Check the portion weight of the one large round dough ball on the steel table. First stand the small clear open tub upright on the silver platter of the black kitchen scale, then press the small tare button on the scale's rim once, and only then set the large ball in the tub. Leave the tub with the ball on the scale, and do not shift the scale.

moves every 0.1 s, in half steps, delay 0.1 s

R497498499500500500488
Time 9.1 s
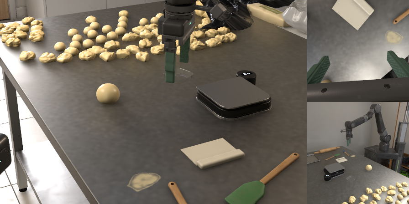C528 R518622516500600500470500405110e437519502

R498502512500498500500
R498508531501494497500
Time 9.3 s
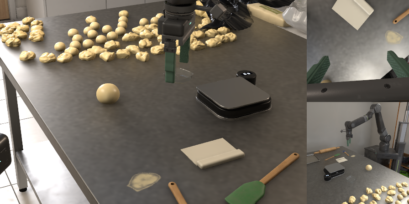C528 R517622516500600500470500405110e437519502

R501518558501486497500
R502526582500480496500
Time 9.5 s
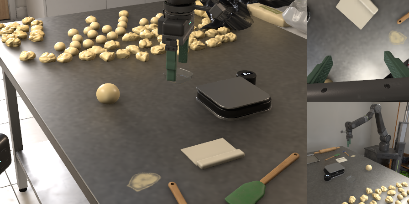C528 R518623521501600500473500404098e438519503

R502532597502474495500
R500532602503468492500
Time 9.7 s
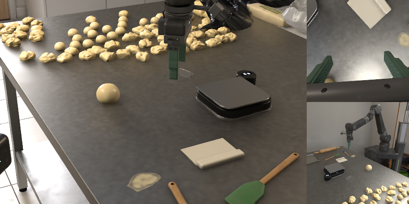C528 R518627531502600500482501402098e439521508

R502532603503466492500
R502532603501464493500
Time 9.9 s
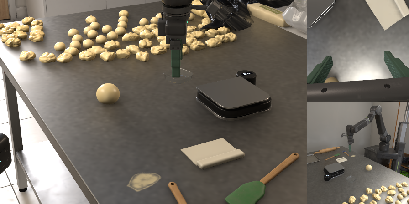C528 R519631543505600501495502400098e440524513

R502532603503464492500
R501532601503464492500
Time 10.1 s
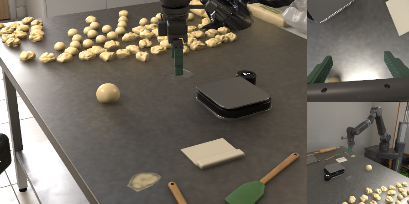C528 R519635554507600502508502400098e442527519

R503530599503464492500
R503530599503462492500
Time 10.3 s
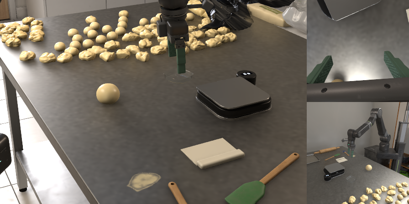C528 R520638566509599504522502403098e443531525

R501532601503462492500
R502532603503464492500
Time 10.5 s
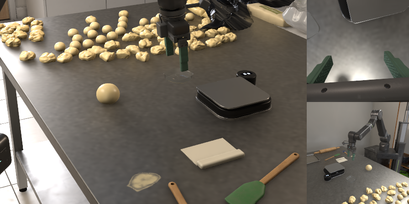C528 R520642577511599507536502407098e444536531

R500532604503466492500
R500532604503466492500
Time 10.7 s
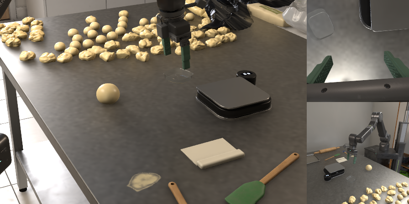C528 R521646589513599509549502413098e445541538

R501532601501470493500
R502530597502474495500
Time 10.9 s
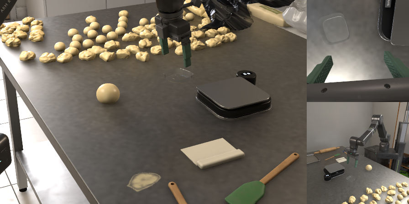C528 R521650600514598511560501420098e446547544

R501524580503480497500
R501516554503488497500
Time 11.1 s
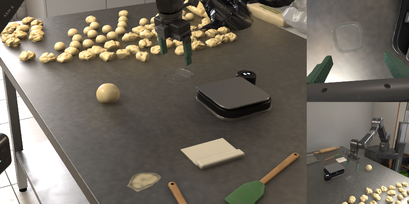C528 R521653611514598513567500425098e446554550

R499506529501494497500
R499500509
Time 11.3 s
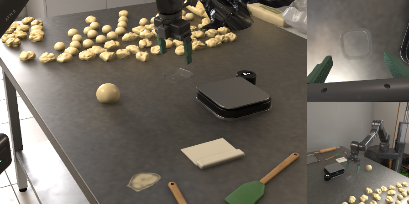C528 R522655616515598514569500428098e447559553

R498498501502500499500
R499498498
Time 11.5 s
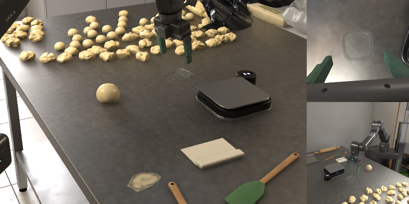C528 R522655616515598514570500428098e447560554

hold
hold
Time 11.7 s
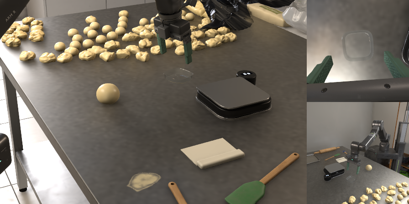C528 R522655616515598515570500428098e447560554

hold
R497496497
hold
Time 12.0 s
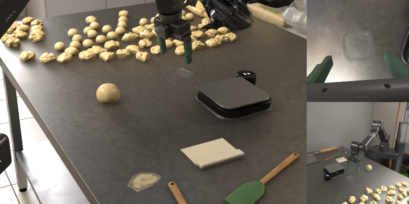C528 R522655616515598515570500428098e447560554

hold
hold
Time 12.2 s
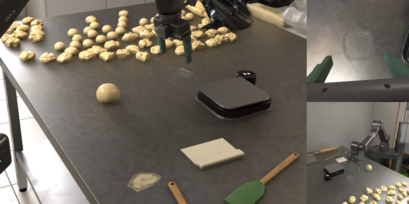C528 R521655616515598515570500428098e446560554

R502512499500500500497
R503530503
R507550506
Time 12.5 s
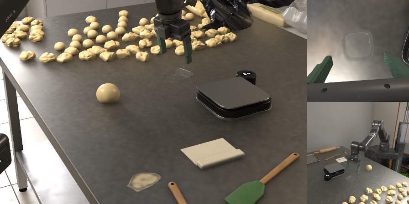C528 R522656616515598515570500428098e447561554

R508558510500498500500
R509552507500498500497
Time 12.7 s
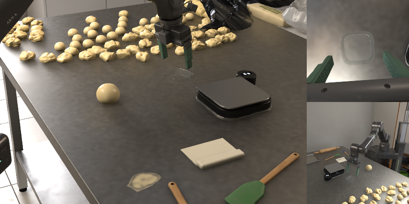C528 R523661617515598514570500428095e448565556

R506540504
R503530503502500499497
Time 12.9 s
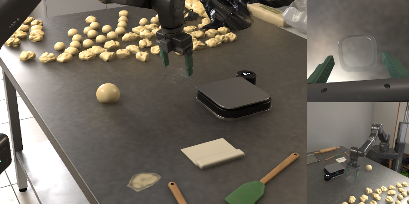C528 R524667618514598514570500429092e450570557

R501522502
R500510500
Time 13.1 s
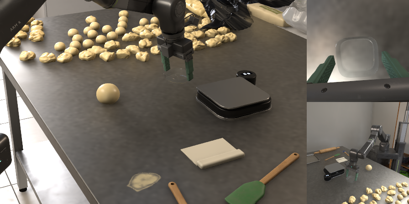C528 R524671619515598515570500429089e450572558

hold
hold
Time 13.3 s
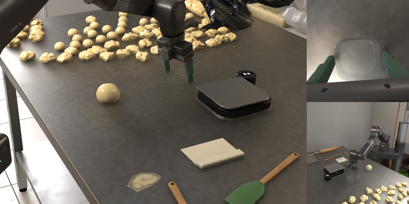C528 R524673619515598515570500429089e451573558

R499498498500500500497
hold
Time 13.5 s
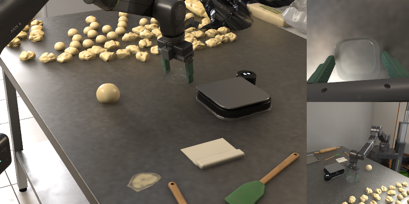C528 R524673619515598515570500429089e451573558

R497498499500500500497
hold
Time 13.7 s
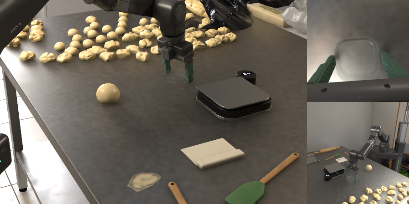C528 R525673619515598515570500429086e451574558

R497498499499500498497
hold
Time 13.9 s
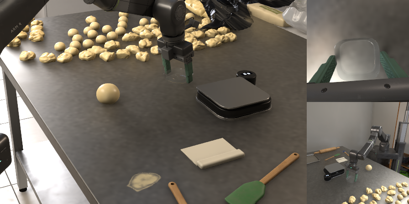C528 R524673619515598515570500429083e451573558

R499498498500500500497
hold
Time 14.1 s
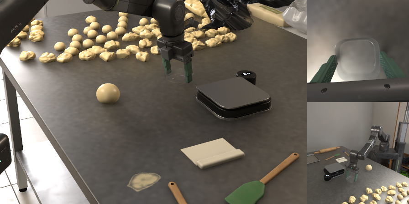C528 R524673619515598514570500429080e451573558

hold
R497498499500500500496
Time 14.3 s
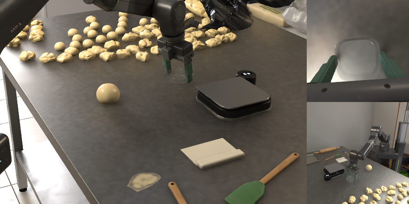C528 R525673619515598515570500429079e451574558

R497498499500500500509
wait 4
R499478498
R499458498
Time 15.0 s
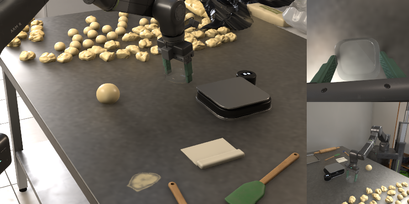C528 R524673619515598514570500429079e451574558

R503434492500502500500
R510420483500506500500
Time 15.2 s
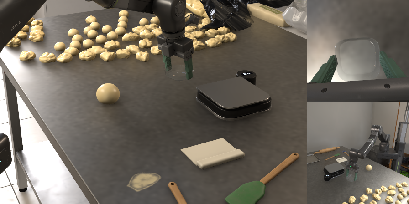C528 R525668619515598515570500429079e450571558

R528428462500510500500
R547450441500512500500
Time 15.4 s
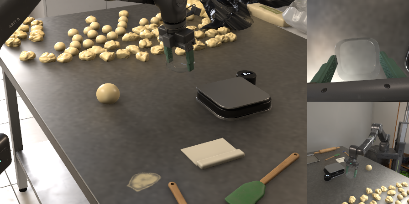C528 R526660617515598514569500427079e450566556

R558474428500514500500
R563490423500516500500
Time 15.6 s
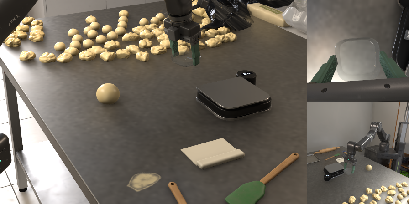C528 R531654611516598514565500424079e452563552

R562498422500518500500
R564498421500518500500
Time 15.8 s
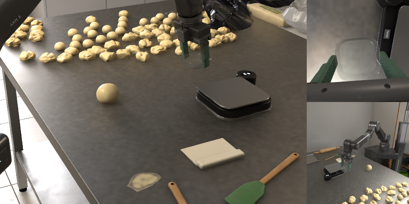C528 R538653603516598513561500421079e455563548

R564498421499516498500
R562502422499514498500
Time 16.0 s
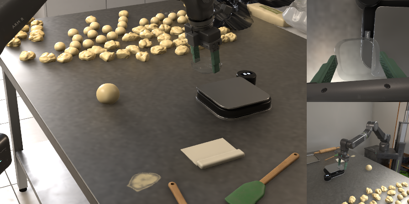C528 R545653594517598512555500416079e459564544

R558506426500512500500
R551510435500510500500
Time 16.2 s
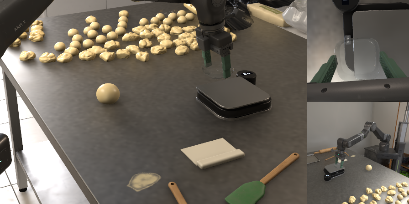C528 R551653588518598511551500414079e463565540

R536508452
R524508468
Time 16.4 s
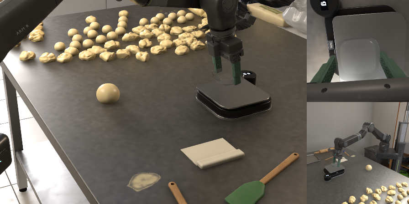C528 R558655578518598510547500412079e467568537

R511504485
hold
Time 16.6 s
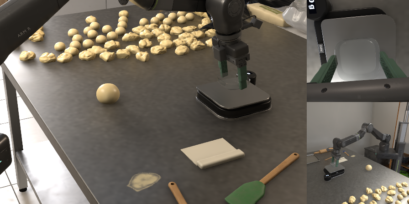C528 R561656575518598510546500411079e469569535

hold
hold
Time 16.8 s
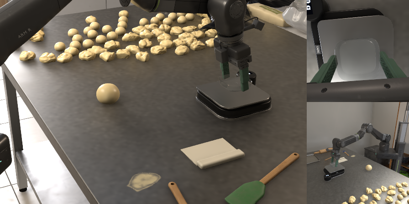C528 R562657574518598510546500411079e469570535

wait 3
R496496500
hold
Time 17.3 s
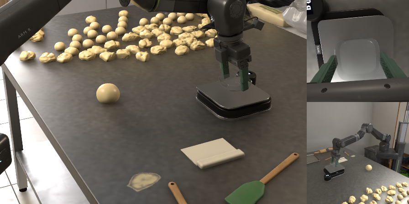C528 R562656574518598509546500411079e469570535

hold
hold
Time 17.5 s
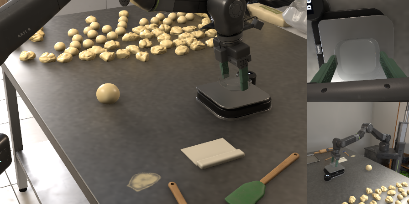C528 R562656574518598509546500411079e469569535

R497508499
R497518497
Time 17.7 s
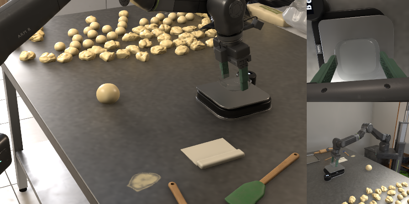C528 R562656574518598509547500411079e469569535

R497520497
R498514496
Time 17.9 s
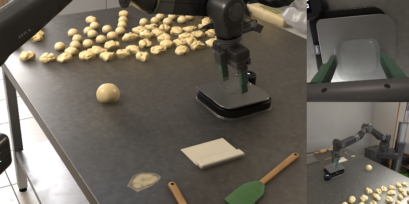C528 R562659574518598509546500411079e469570535

R499508498
R497502499500500500514
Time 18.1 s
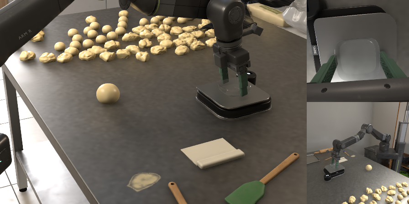C528 R562661574518598509546500411079e470571535

hold
hold
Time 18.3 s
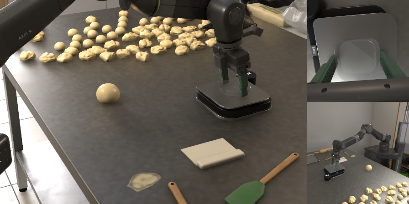C528 R562661574518598509546500411080e470572535

hold
hold
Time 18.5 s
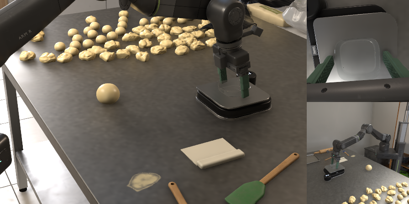C528 R561661574518598509546500411093e470571536

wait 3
R496482500
R491466504
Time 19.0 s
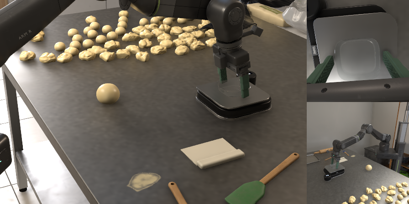C528 R562661574518598509547500411093e470571536

R484462524501500497500
R481468547501500497460
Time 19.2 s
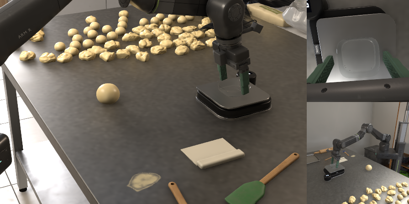C528 R561657575518598509546500411093e469569535

R481480564501500497460
R482494571503500497460
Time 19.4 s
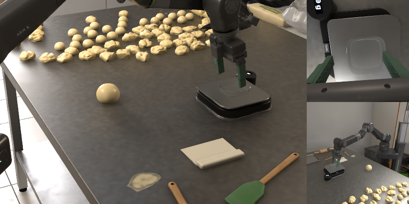C528 R559654580519598510546500411093e467568538

R484502570
R488506564501500497460
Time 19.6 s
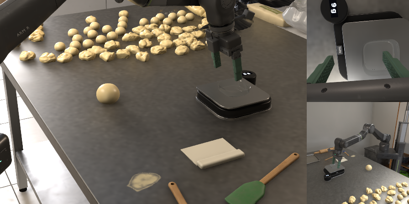C528 R557654588520597511546500411083e465571541

R495514545501500497460
R500518522502500499460
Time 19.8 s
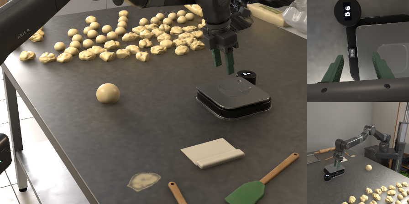C528 R556654595521597511546500411053e465575545

R500510506502500499463
R498502501
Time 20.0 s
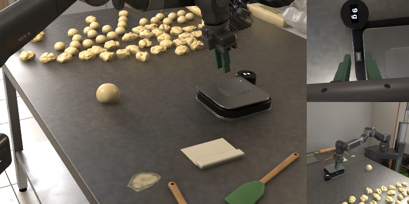C528 R556657598521597511546500411015e465579547

hold
hold
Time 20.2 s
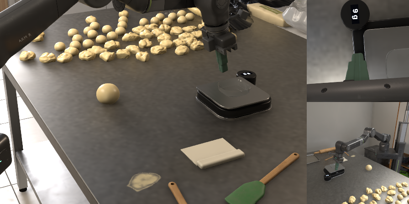C528 R557657598522597511546500411000e465579547

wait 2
R497512499
R498526501
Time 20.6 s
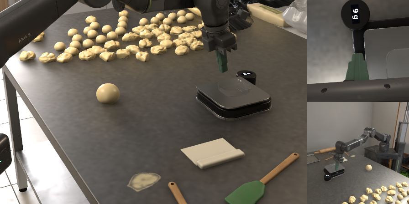C528 R557657598522597511546500411000e465579547

R498532501
R497528499
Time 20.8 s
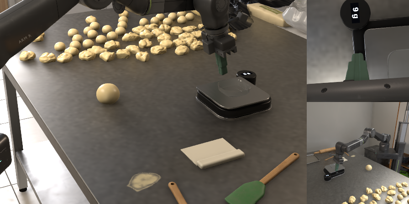C528 R557660598522597511546500411000e465581547

R497522499500500500500
R497516499
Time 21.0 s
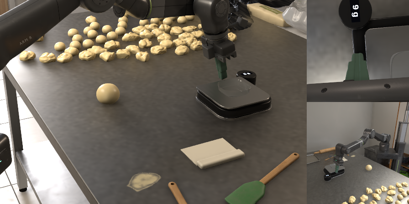C528 R557664598522597511546500411000e466583548

R497508499
hold
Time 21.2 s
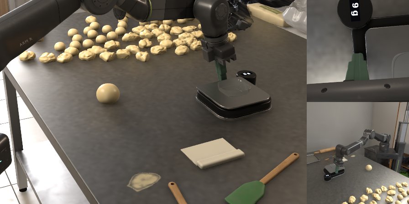C528 R557665598522597511546500411000e466584548

hold
R497486499
R494464496500500500540
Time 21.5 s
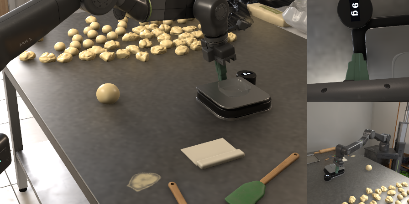C528 R557665598522597511546500411000e466584548

R473442492500500500540
R449436487500498500540
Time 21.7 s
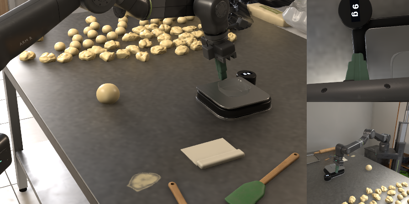C528 R556662598521597511546500411000e465582547

R422456481500494500540
R403482476498494501540
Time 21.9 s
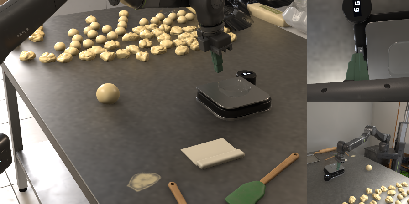C528 R551656597521597511547500412000e462571546

R396494474498492501540
R393498473499492503540
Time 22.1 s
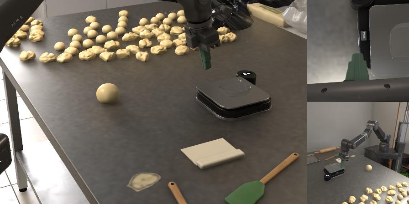C528 R541654595521597512549500413000e456559544

R395498473499492503540
R395498473499490503540
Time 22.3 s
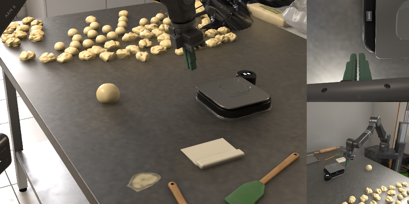C528 R530653592520597512552500415015e450550542

R395498473499490503540
R396498474499490503532
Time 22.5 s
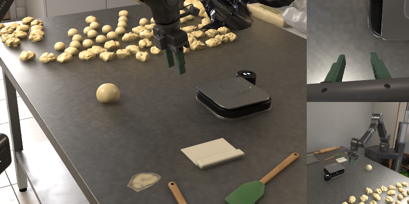C528 R518653589519597513555500417054e444542540

R396496474499490503500
R396496474498490501500
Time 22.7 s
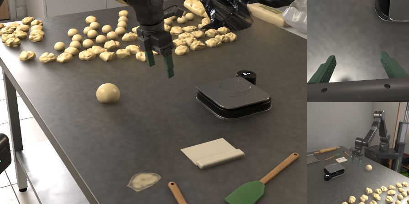C528 R507653587518597513558500419086e438536539

R396498474498492501500
R398498474499494503500
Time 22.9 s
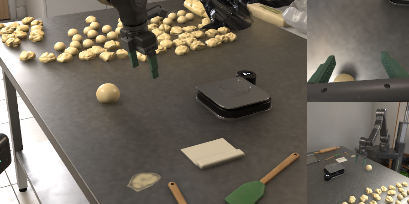C528 R495653584518598513561500421086e431531537

R402498474499496503500
R412498476
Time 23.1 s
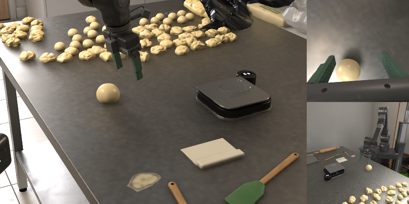C528 R484653581517598513563500422086e425527535

R434498482
R456498488
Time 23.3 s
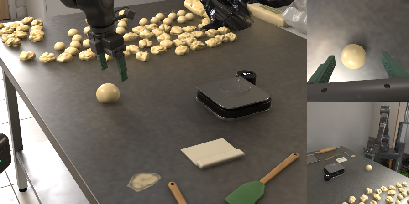C528 R474653579517598513564500423086e420523533

R478500494
hold
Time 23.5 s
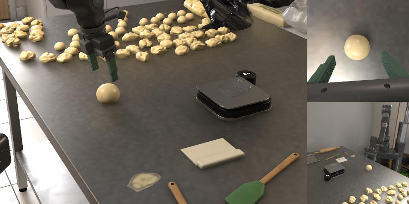C528 R469653577516598513564500423086e417522533

hold
hold
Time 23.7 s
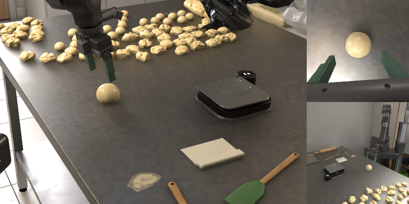C528 R468653577516598513564500423086e417522533

hold
hold
R501500497
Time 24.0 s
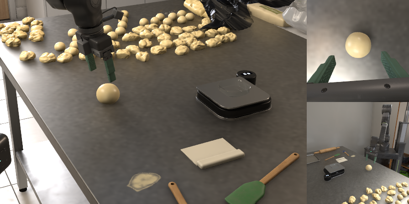C528 R468653577516598513564500423086e417522533

hold
R501500497
hold
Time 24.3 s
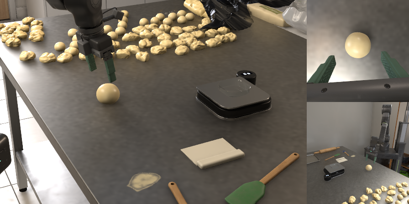C528 R468653577516598513564500423086e417522533

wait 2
R503512503500498500497
R505530507500498500496
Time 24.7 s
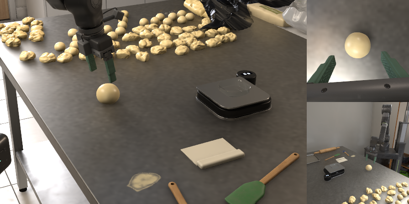C528 R469653577516598513564500423086e417522533

R508546508
R509556507
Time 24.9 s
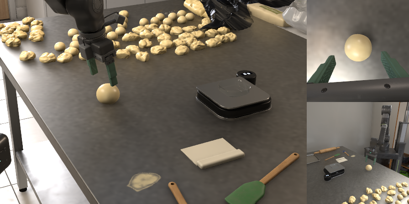C528 R469658578516598513564500423082e419524535

R509552507502500499497
R507540506
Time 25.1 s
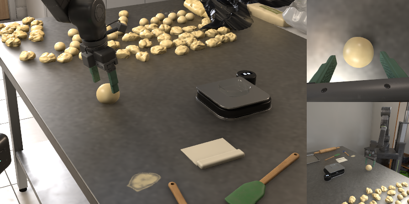C528 R471664579516598513564500423079e422528539

R503528503500500500497
R503520501
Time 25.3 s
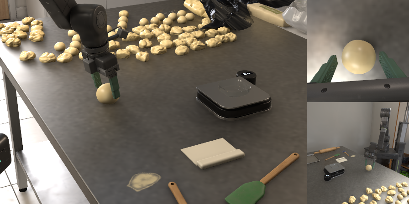C528 R471668580516598513564500423076e424531542

R500510500500500500497
hold
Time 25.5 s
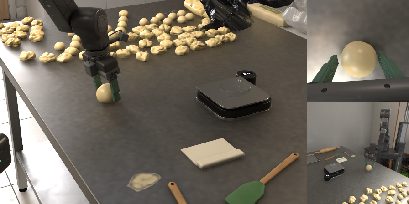C528 R472670580516598513564500423073e425533544

R499498498
R499498498502500499497
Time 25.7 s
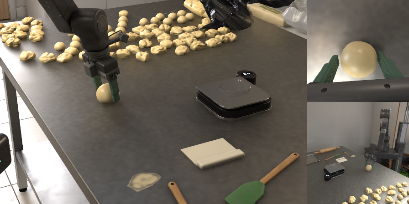C528 R471670580516598513564500423073e425533544

hold
R499498498500500500497
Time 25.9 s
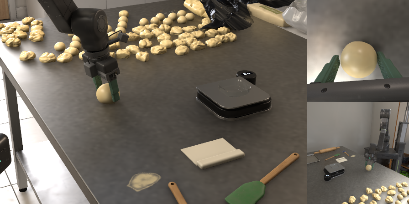C528 R471670580516598513564500423070e425533544

hold
R500500500500500500497
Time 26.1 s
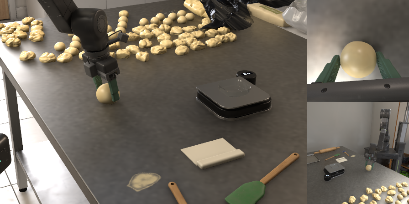C528 R471670580516598513564500423067e425533544

hold
R499498498500500500497
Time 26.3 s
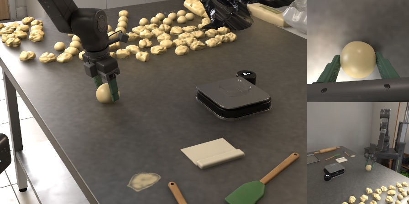C528 R472670580516598513564500423065e425533544

R499498498
R499500498500500500497
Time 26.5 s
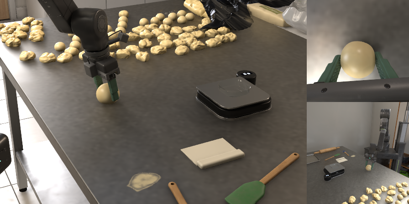C528 R471670580516598513564500423062e425533544

hold
R499498498500500500497
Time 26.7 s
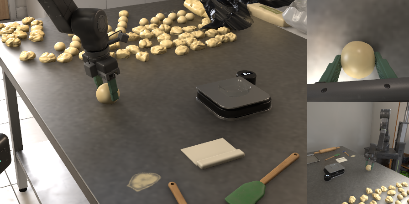C528 R471670580516598513564500423059e425533544

hold
R500498500500500500497
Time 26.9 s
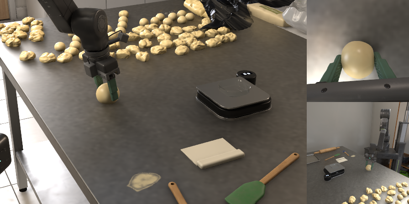C528 R471670580516598513564500423057e425533544

R500500500
hold
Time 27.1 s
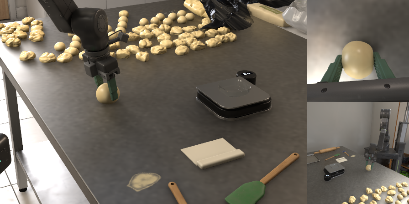C528 R472670580516598513564500423055e425533544

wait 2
R503480497
R510460498
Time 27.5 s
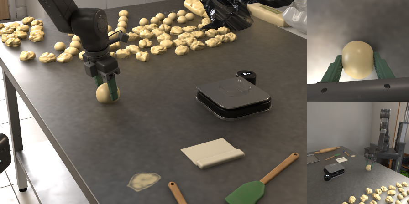C528 R472670580516598513564500423055e425533544

R533444497
R560440494
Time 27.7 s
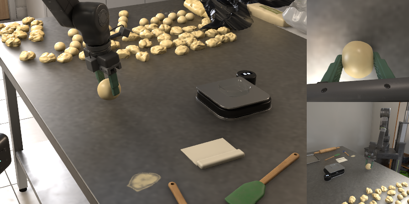C528 R473665580516598513564500423055e424531542

R581444492
R590450492
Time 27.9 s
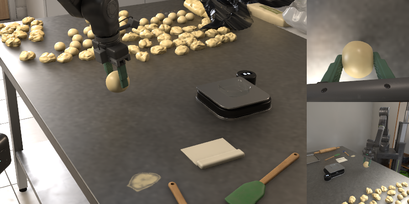C528 R481658580516598513564500423055e426528538

R595456493
R596462492
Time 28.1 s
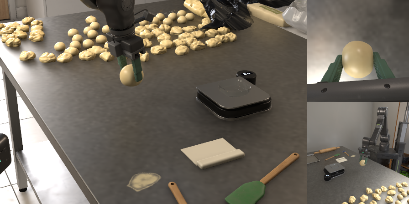C528 R492653579516598513564500423055e429528535

R601472492
R603482491
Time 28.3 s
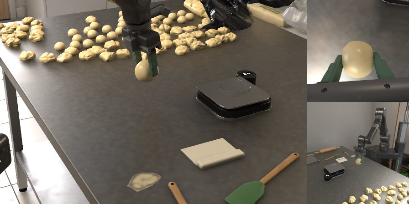C528 R503649578516598513564500423055e434530533

R603490491
R603494491
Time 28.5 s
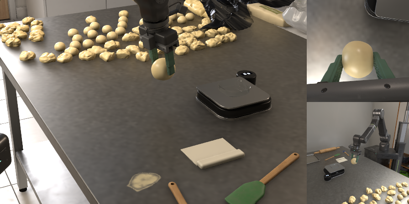C528 R514648577515598513564500423055e440533533

R603496491
R603496491
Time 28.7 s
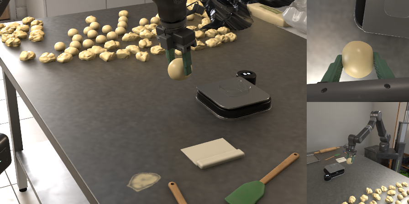C528 R526648577515598513564500423055e446538533

R603498491
R601498492
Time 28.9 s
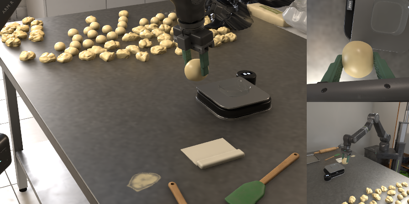C528 R537648576515598513564500423055e453544533

R595500493
R586504494
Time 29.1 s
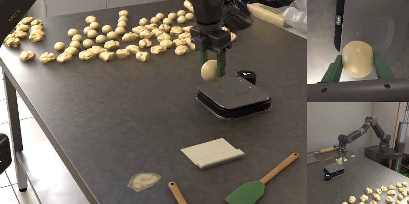C528 R549648575515598513564500423055e459552533

R563508495
R540508496
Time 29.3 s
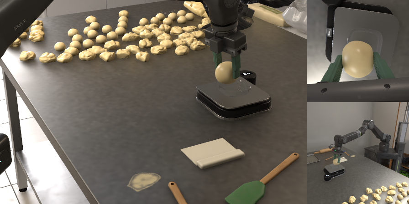C528 R558649574515598513564500423055e465561533

R517502499
R504498498
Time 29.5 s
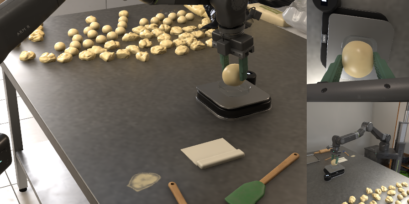C528 R561651574515598513564500423055e469566533

hold
hold
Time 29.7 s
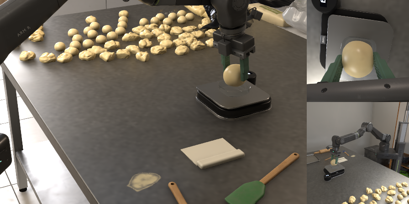C528 R562650574516598513564500423055e469567533

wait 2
R497510499
R498524501
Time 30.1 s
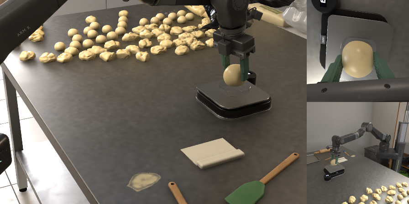C528 R562650574516598513564500423055e469567533

R496526502
R496516500
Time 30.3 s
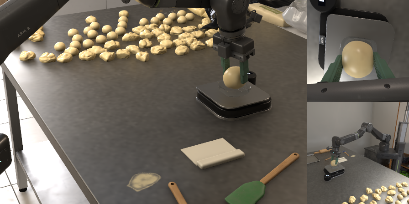C528 R562652574516598513564500423055e470569534

R497506499
R499502498502500499518
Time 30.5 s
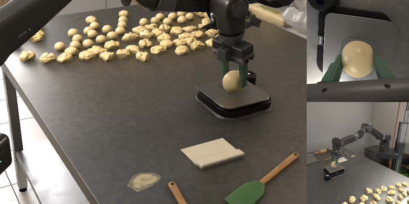C528 R561656574516598513564500423055e470569534

hold
hold
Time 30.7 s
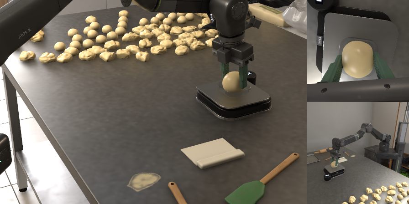C528 R562656574516598513564500423055e470570534

R497496499
hold
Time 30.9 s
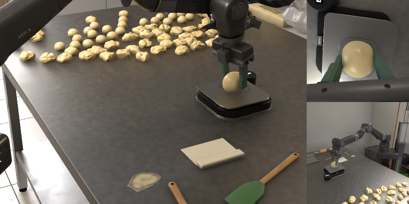C528 R562656574516598514564500423058e470569534

hold
hold
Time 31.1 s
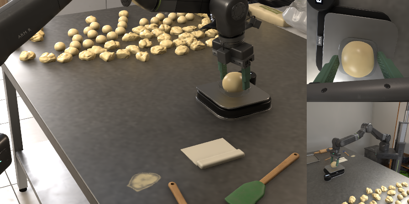C528 R562656574516598514564500423073e470569534

hold
hold
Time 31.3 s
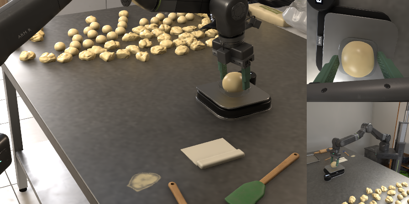C528 R562656574516598514564500423073e470569534

hold
R496496500
hold
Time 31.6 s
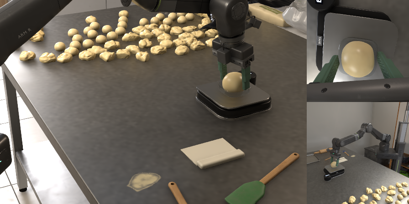C528 R562656574516598514564500423073e470569534

hold
hold
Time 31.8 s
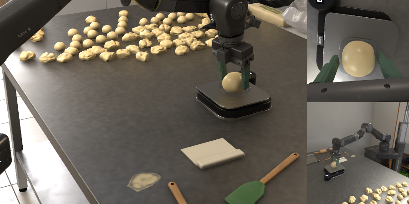C528 R561656574516598514564500423073e470569534

R494480496
R491458493500500500537
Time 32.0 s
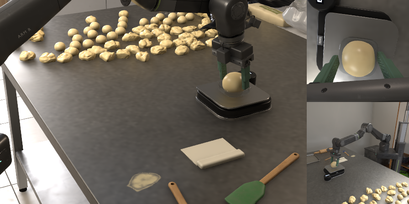C528 R561656574516598514564500423073e470569534

R483432485
R476418480
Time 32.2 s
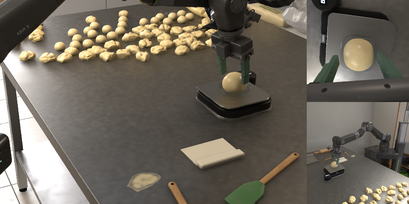C528 R560650573516598514564500423073e469566533

R471412478
R468420476
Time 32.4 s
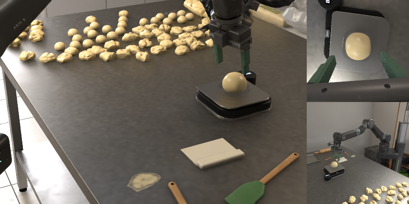C528 R558641571516598514564500423096e466559531

R474440479
R482460484
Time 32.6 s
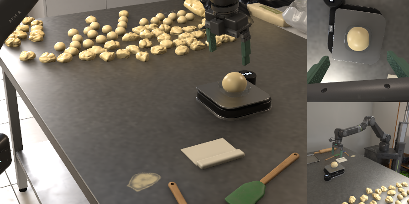C528 R554633569516598514564500423110e462552528

R491480493
R497492497
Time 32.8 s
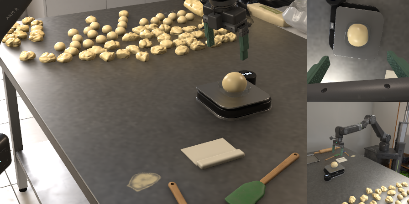C528 R553630568516598514564500423110e460548527

hold
hold
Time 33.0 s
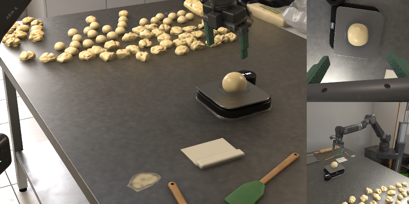C528 R553629567516598514564500423110e460548527

hold
hold
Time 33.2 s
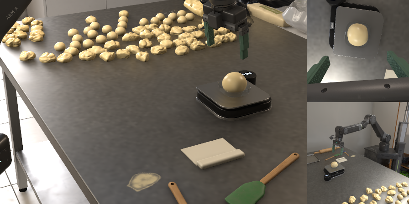C528 R553629567516598514564500423110e460548527

hold
hold
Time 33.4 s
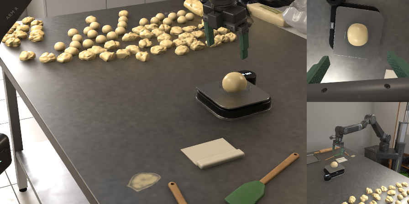C528 R553629567516598514564500423110e460548527

hold
hold
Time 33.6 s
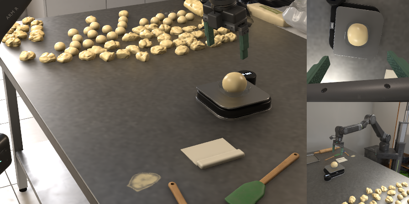C528 R553629567516598514564500423110e460548527

hold
hold
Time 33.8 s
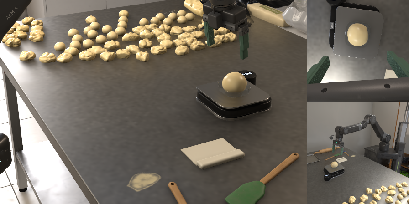C528 R553629567516598514564500423110e460548527

done
